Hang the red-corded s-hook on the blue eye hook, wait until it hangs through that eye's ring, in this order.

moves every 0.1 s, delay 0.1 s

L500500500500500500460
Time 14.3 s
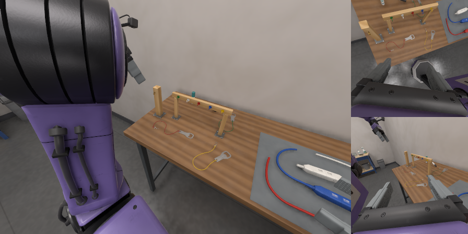C540 R578570274449519584585498553094e607571145 L467546363540591508546488412094e477506281

L500507503500502499460e502501505
L500517508501505496460e506503514
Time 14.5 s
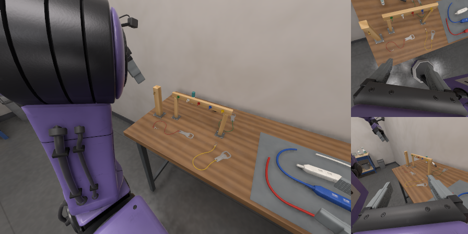C540 R578571274449519584585498553094e607571145 L467546363540591508546488412070e477506281

L499531515502509493477e510506528
L498542522503512491500e513511541
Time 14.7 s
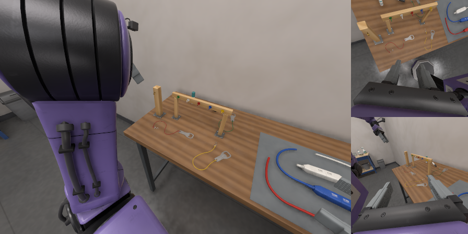C540 R578571275449519584585498553094e607571146 L467549365542590507543487411033e477506283

L497551526504515489500e508514548
L497555527504516488500e497515550
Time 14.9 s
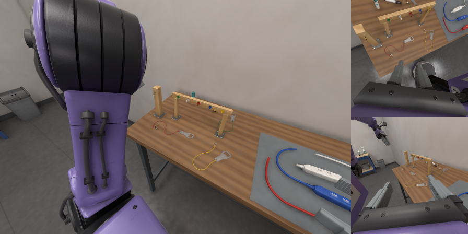C540 R578571274449519584585498553094e607571145 L467557368548588505535487407032e479508289

L497556527504516488500e486515549
L497556527504516488500e479516549
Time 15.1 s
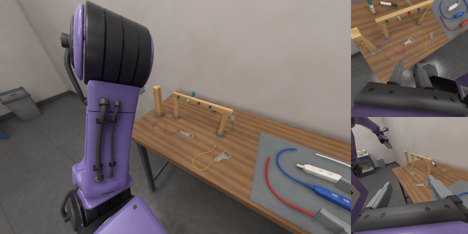C540 R578570274449519584585498553094e606571145 L466566373554584502525486404032e480510298

L497556527505516488500e475520549
L497557527505517488500e472525550
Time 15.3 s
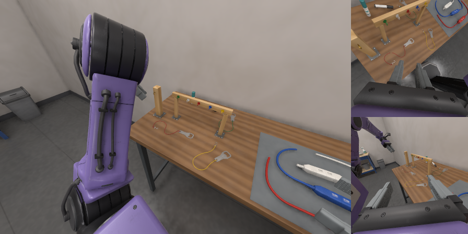C540 R578570274449519584585498553094e607571145 L466576378560580499515487402032e477513306

L497557527504516488500e470530550
L497556527504516488500e464534548
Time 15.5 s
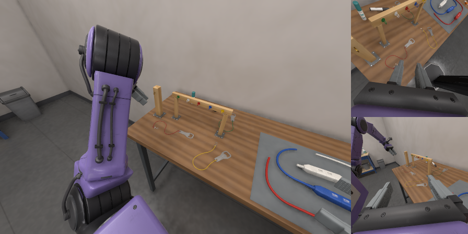C540 R578570274449519584585498553094e607571145 L465585382566575494504489401032e472517315

L498556525504516488500e464539544
L499555523504515488500e466544540
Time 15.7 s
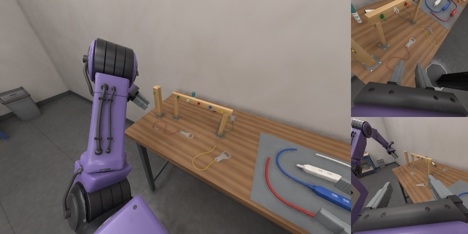C540 R578571274449519584585498553094e606571145 L465595387570570489493491401032e466522323

L502552518504513490500e475543534
L506547512504510492500e484538527
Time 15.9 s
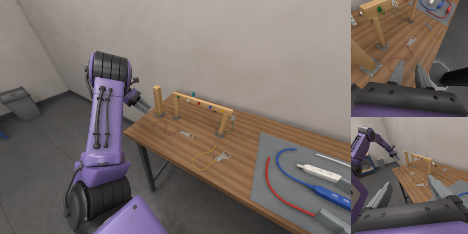C540 R578570274449519584585498553094e607571145 L465604390574566484484494402032e460530331

L510543504503508494500e494531520
L513540499502507495500e500526515
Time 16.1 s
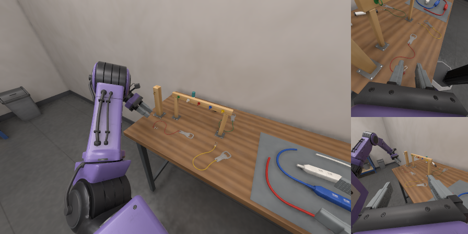C540 R578570274449519584585498553094e607571145 L466613392576562480477497403032e456537336

L514536496502505496500e504522512
L513532496501504497500
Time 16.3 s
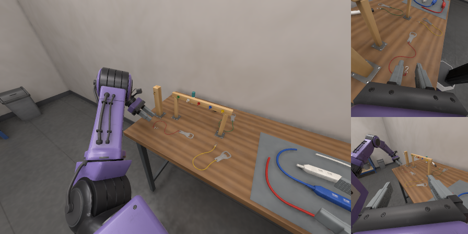C540 R578570274449519584585498553094e607571145 L468620392577560478473498404032e456542339

L510523497501502498500
L506513498
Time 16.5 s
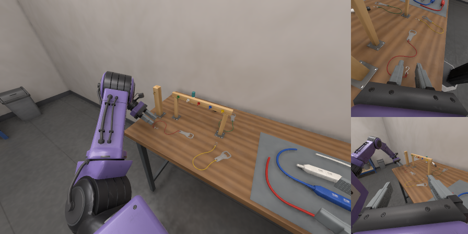C540 R578570274449519584585498553094e607571145 L470625391577559476471499404032e457545341

hold
hold
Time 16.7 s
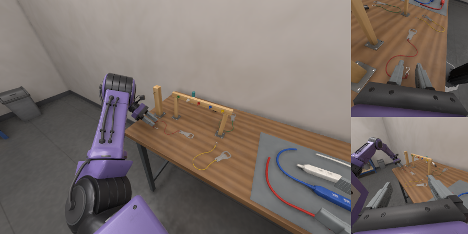C540 R578570274449519584585498553094e607571145 L471627391577559476471500404032e457547341

hold
hold
L500509500500500500486
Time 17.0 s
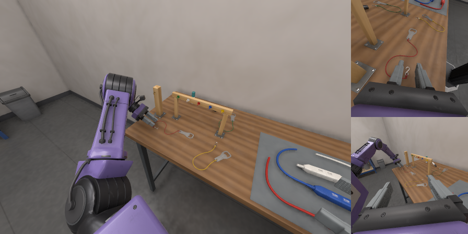C540 R578570274449519584585498553094e607571145 L471627391577559476471500404032e457547341

L501517501
L500521501
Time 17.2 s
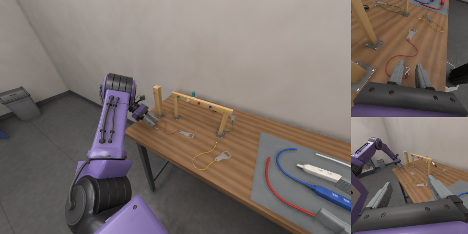C540 R578570274449519584585498553094e607571145 L471627391577559476471500404023e457547342

L500517501
L500512500
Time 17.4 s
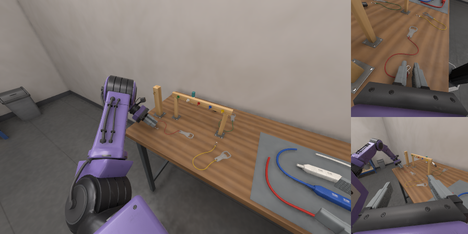C540 R578570274449519584585498553094e607571145 L471631391577559476471500404018e457550343

L500508499
L500505499
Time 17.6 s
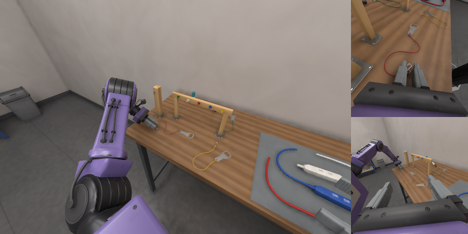C540 R578570274449519584585498553094e607571145 L471634391578559476471500404018e457551343

L500503500
hold
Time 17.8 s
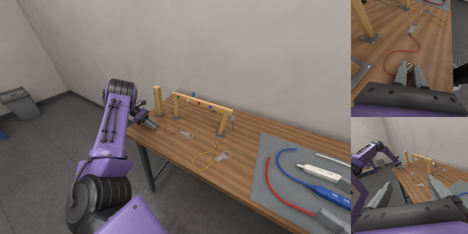C540 R578570274449519584585498553094e607571145 L471635391577559476471500404018e456552344

hold
L500502500
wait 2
L500502500500500500496
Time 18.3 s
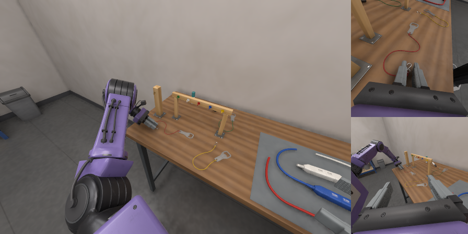C540 R578570275449519584585498553094e607571145 L471635391578558476471500404018e456552344

hold
L500502501500500501496
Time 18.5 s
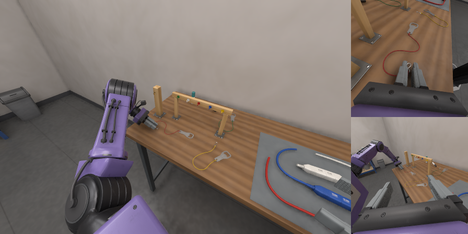C540 R578570275449519584585498553094e607571146 L471635391578558476471500404014e456552344

hold
L501502502500500501497
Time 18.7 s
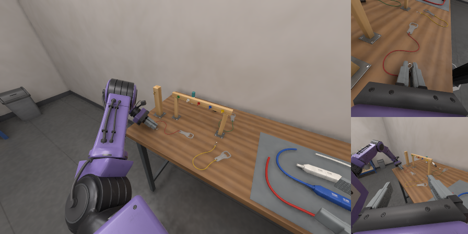C540 R578570275449519584585498553094e607571146 L471635391577559476471500404011e456552344

hold
L500502501
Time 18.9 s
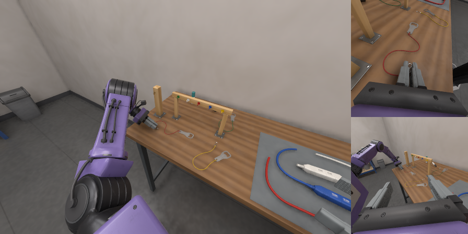C540 R578570275449519584585498553094e607571146 L471635391577559476470500404010e457552344

L500502501500500500497
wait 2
L500490501500498500500e503491497
L502478501501496499500e505481493
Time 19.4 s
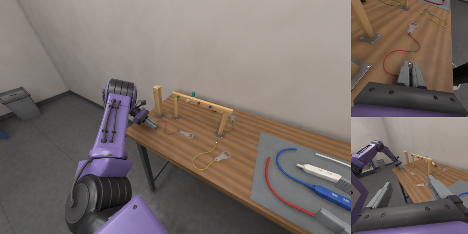C540 R578570275449519584585498553094e607571146 L471635391577559476470500405009e456552344

L510468498502493498500e510470488
L521465494502491497500e515465484
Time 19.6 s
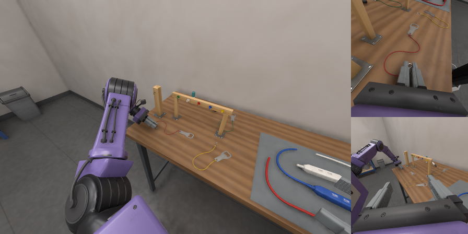C540 R578570274449519584585498553094e607571145 L471632391578559477472500404009e457550342

L538468488502487496500e524460478
L551472485503484494500e531458473
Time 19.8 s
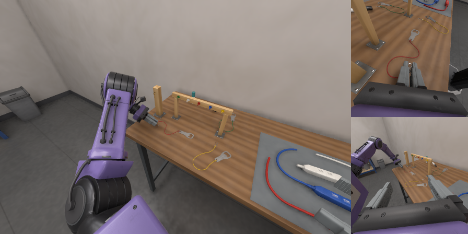C540 R578570274449519584585498553094e607571145 L474627391580558482477502403009e459544340

L559476482503481494500e535458468
L561476480503480494500e535460464
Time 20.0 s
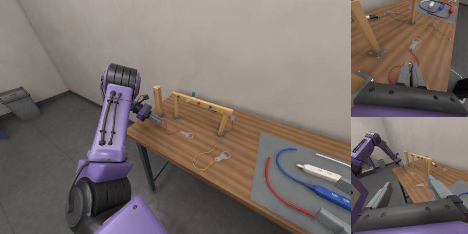C540 R578570274449519584585498553094e607571145 L482621388583555490486504401009e464537336

L561476479503480494500e533463460
L561476479503481493500e531467457
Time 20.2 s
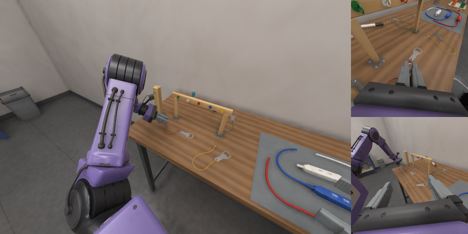C540 R578570274449519584585498553094e607571145 L490619386585553499495506400009e471530330

L560476480504481493500e529471455
L560476480503481493500e527474452
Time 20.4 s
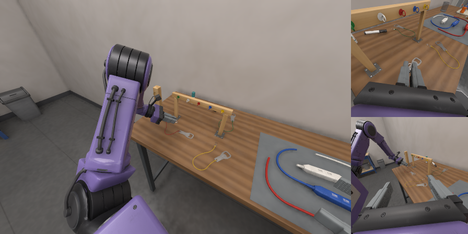C540 R578571275448519584585498553094e607571145 L503613382586549513510508401009e476524323

L560476480503480494500e526477450
L558476481503481494500e525481448
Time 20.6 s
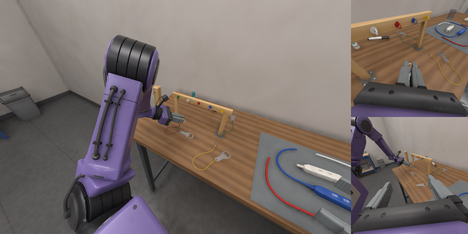C540 R578570274448519584585498553094e607571145 L513609379586545524522510403009e481519315

L553476486503481494500e523486451
L545477493503483494500e521491457
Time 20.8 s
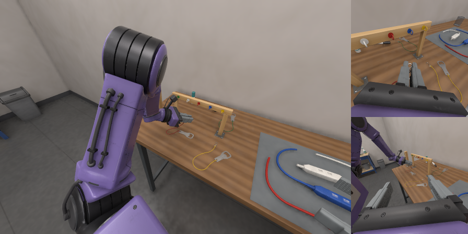C540 R578570274448519584585498553094e607571145 L521606376585543532530510405009e486515306

L533478503503486495500
L521480512502489496500
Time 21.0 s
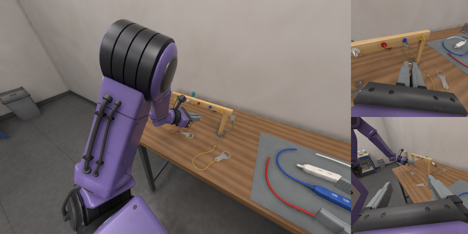C540 R578570275448519584585498553094e606571145 L532601374581538544544511411009e489514298

L511485512501493497500
L505492509
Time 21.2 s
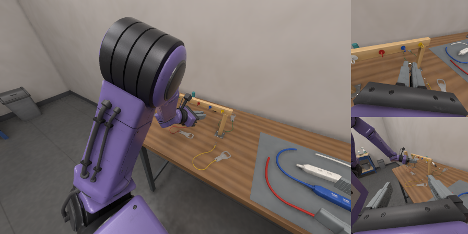C540 R578571275449519584585498553094e606571145 L536598375579536550550511414009e491513294

hold
L500499501
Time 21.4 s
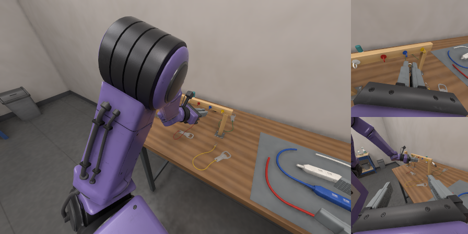C540 R578571274449519584585498553094e607571145 L538596377578535553553511416009e492513293

hold
hold
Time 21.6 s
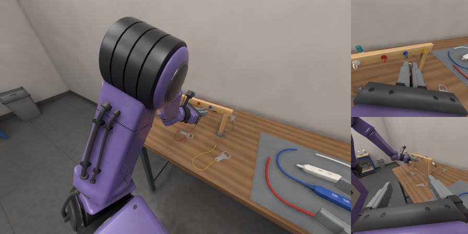C540 R578571274449519584585498553094e607571145 L538596377578534553553510416009e492513293

hold
hold
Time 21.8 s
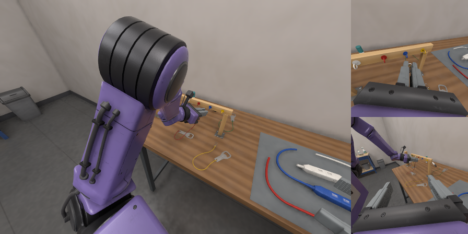C540 R578571274449519584585498553094e607571145 L538595377578534553553510416009e492513293

L505499503499500500500
L510498506498500499500
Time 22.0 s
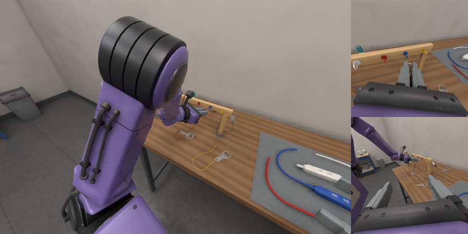C540 R578571274449519584585498553094e607571145 L538595377578534553553511416009e492513293

L513497508
L513497507498500499500
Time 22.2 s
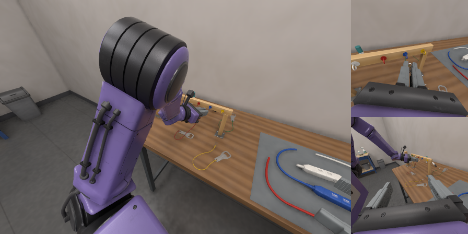C540 R578571274449519584585498553094e607571145 L539595378578535553553510416009e492513293

L511497507
L508497506
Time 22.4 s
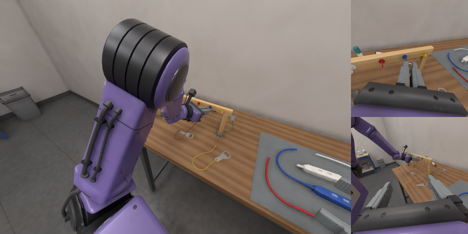C540 R578571274449519584585498553094e607571145 L541595379578535552553508416009e492514294

L505497506
L502498505e504502501
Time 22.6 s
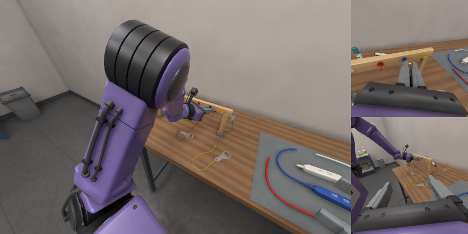C540 R578571274449519584585498553094e607571145 L543594380578535552553508415009e492514295

L500499505
L498499504
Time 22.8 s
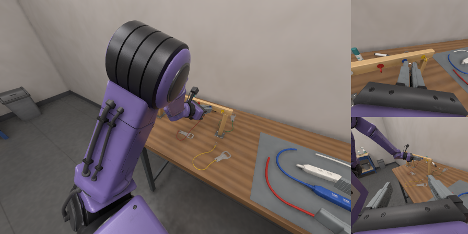C540 R578571274449519584585498553094e607571145 L544594381578535552553507416009e493514295

L497500503
L496500502
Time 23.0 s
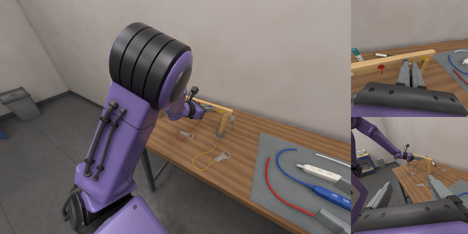C540 R578571274449519584585498553094e607571145 L544594382578535552553508415009e493515295

L496500501
L495500500
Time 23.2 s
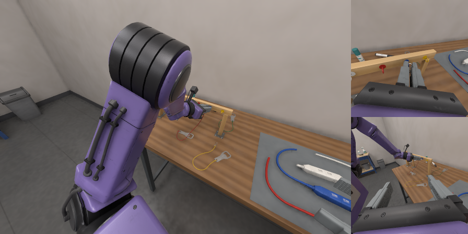C540 R578571274449519584585498553094e607571145 L543594383578535552553508416009e493515296

L496501500
L496502500
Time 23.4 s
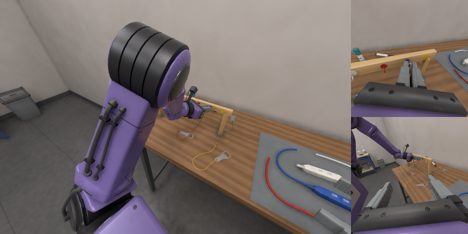C540 R578571274449519584585498553094e607571145 L542594383578535552553508416009e493514296

L498502500
hold
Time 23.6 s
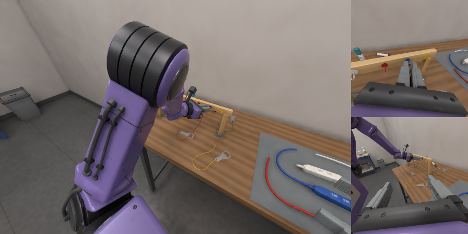C540 R578571274449519584585498553094e607571145 L542594383578535552553508416009e492514296

hold
hold
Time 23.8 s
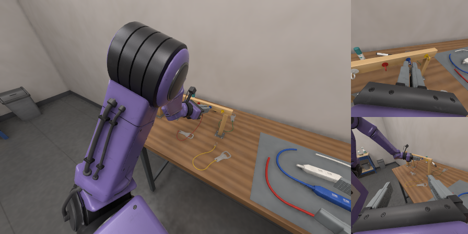C540 R578571274449519584585498553094e607571145 L541595383578535552553508416009e492514296

L500500500500500500530
hold
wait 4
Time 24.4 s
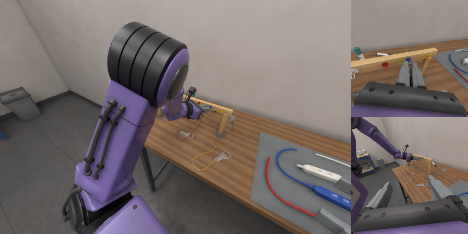C540 R578571274449519584585498553094e607571145 L541595383578535552553508416009e492515296

hold
hold
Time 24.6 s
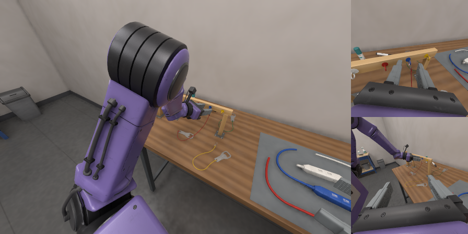C540 R578571274449519584585498553094e607571145 L541595383578535552553508416039e492515296

hold
hold
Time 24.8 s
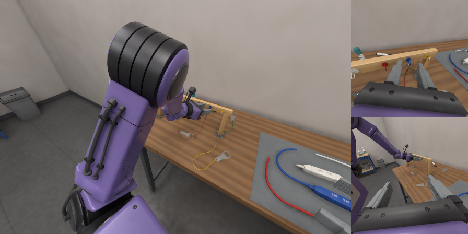C540 R578571274449519584585498553094e607571145 L541595383578535552553508416039e492515296

hold
L491498494499500500500
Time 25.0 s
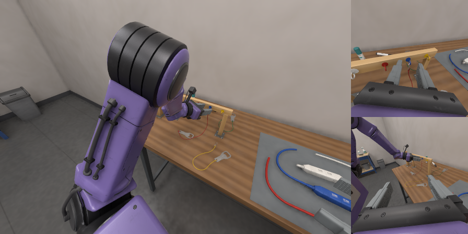C540 R578571274449519584585498553094e607571145 L541595383578535552553508416039e492515296

L482495487
L471493481497499499500e483488484
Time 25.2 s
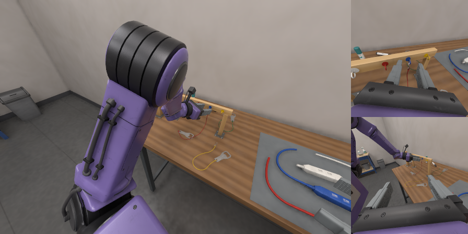C540 R578571274449519584585498553094e606571145 L540594382578535552553507415039e492514296

L466492478497499499500e481487481
L464492476496498499500e479487479
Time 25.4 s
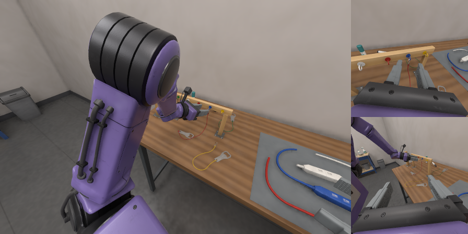C540 R578571274448519584585498553094e607571145 L535593378578536552554506416039e489512294

L465492476496499499500e478488478
L468493479496499499500e480490480
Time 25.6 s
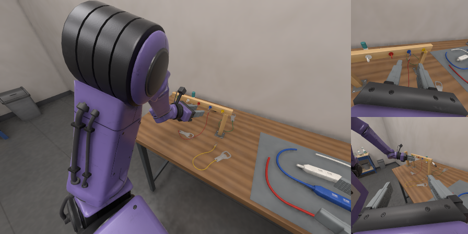C540 R578571274448519584585498553094e607571145 L529591374577536552555504416039e486510290

L474494483497499499500
L483496489
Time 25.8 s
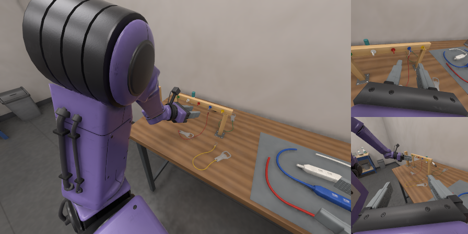C540 R578570274448519584585498553094e607571145 L523590371577537552555501417039e482508287

L492498495499500500500
hold
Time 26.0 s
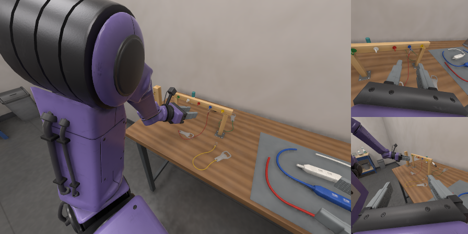C540 R578570274448519584585498553094e607571145 L521589369577537552555500417039e480507284

hold
hold
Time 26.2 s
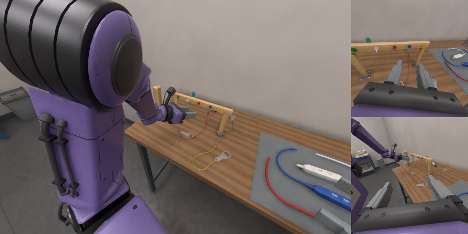C540 R578570274449519584585498553094e607571145 L520589369577537551555500417039e479507284

hold
hold
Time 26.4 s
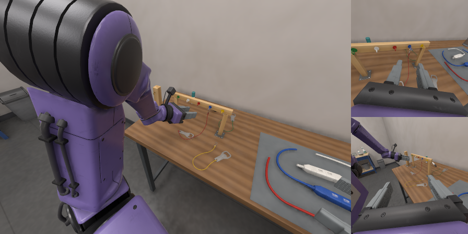C540 R578570274449519584585498553094e607571145 L520589369577537551555500417039e479507284

hold
hold
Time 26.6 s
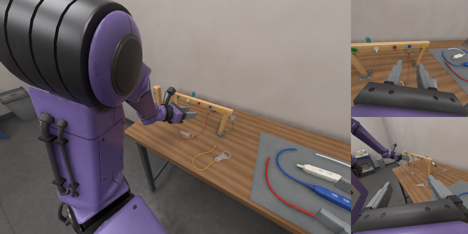C540 R578570274449519584585498553094e607571145 L520589369577537551555500417039e479507284

hold
hold
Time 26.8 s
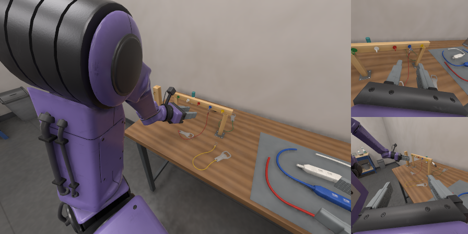C540 R578570274449519584585498553094e607571145 L520589369577537551555500417039e479507284

hold
hold
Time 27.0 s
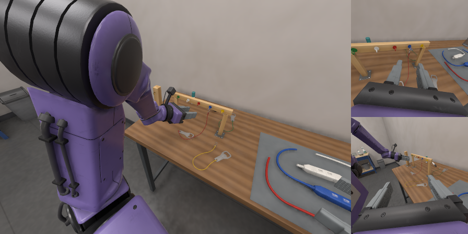C540 R578570274449519584585498553094e607571145 L520589369577537551555500417039e479507284

hold
hold
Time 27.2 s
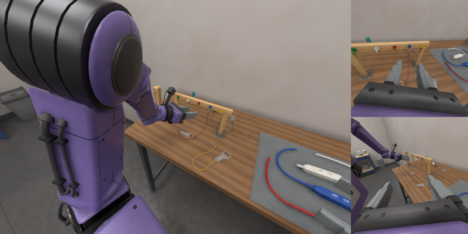C540 R578570274449519584585498553094e607571145 L520589369577537551555500417039e479507284

hold
hold
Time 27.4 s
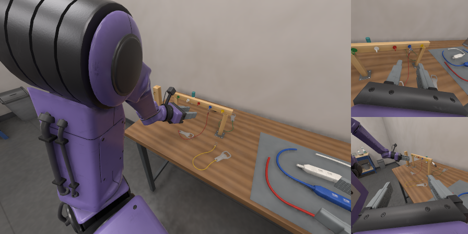C540 R578570274449519584585498553094e607571145 L520589369577537551555500417039e479507284

hold
hold
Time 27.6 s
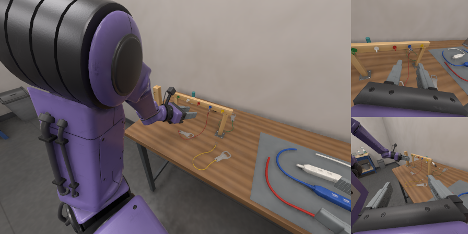C540 R578570274449519584585498553094e607571145 L520589369577537551555500417039e479507284

hold
hold
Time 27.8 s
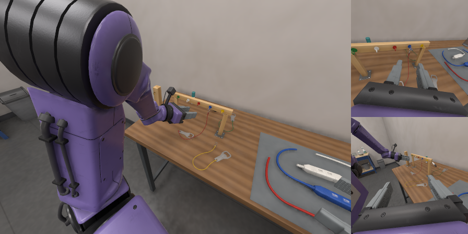C540 R578570274449519584585498553094e607571145 L520589369577537551555500417039e479507284

hold
hold
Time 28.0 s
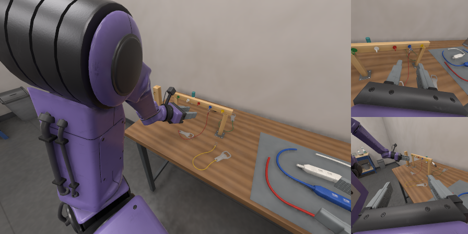C540 R578570274449519584585498553094e607571145 L520589369577537551555500417039e479507284

hold
hold
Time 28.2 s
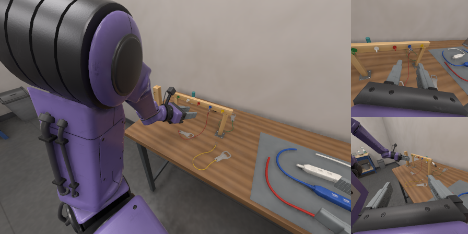C540 R578570274449519584585498553094e607571145 L520589369577537551555500417039e479507284

hold
hold
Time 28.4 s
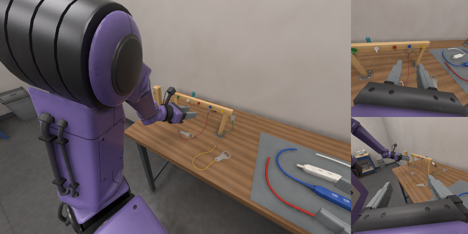C540 R578570274449519584585498553094e607571145 L520589369577537551555500417039e479507284

hold
hold
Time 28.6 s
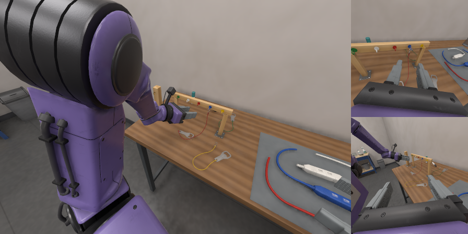C540 R578570274449519584585498553094e607571145 L520589369577537551555500417039e479507284

hold
hold
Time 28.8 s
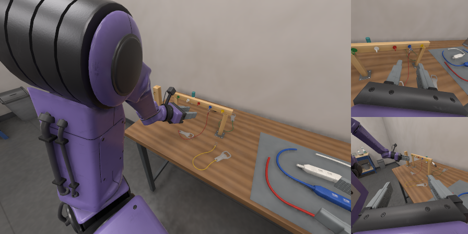C540 R578570274449519584585498553094e607571145 L520589369577537551555500417039e479507284

hold
hold
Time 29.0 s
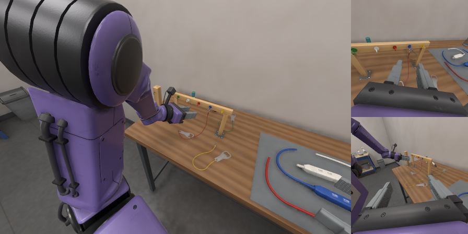C540 R578570274449519584585498553094e607571145 L520589369577537551555500417039e479507284

hold
hold
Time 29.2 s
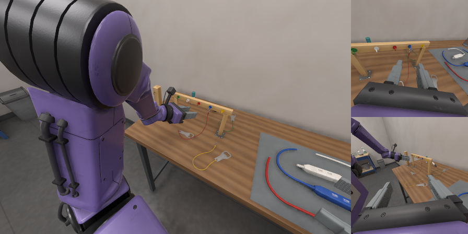C540 R578570274449519584585498553094e607571145 L520589369577537551555500417039e479507284

done
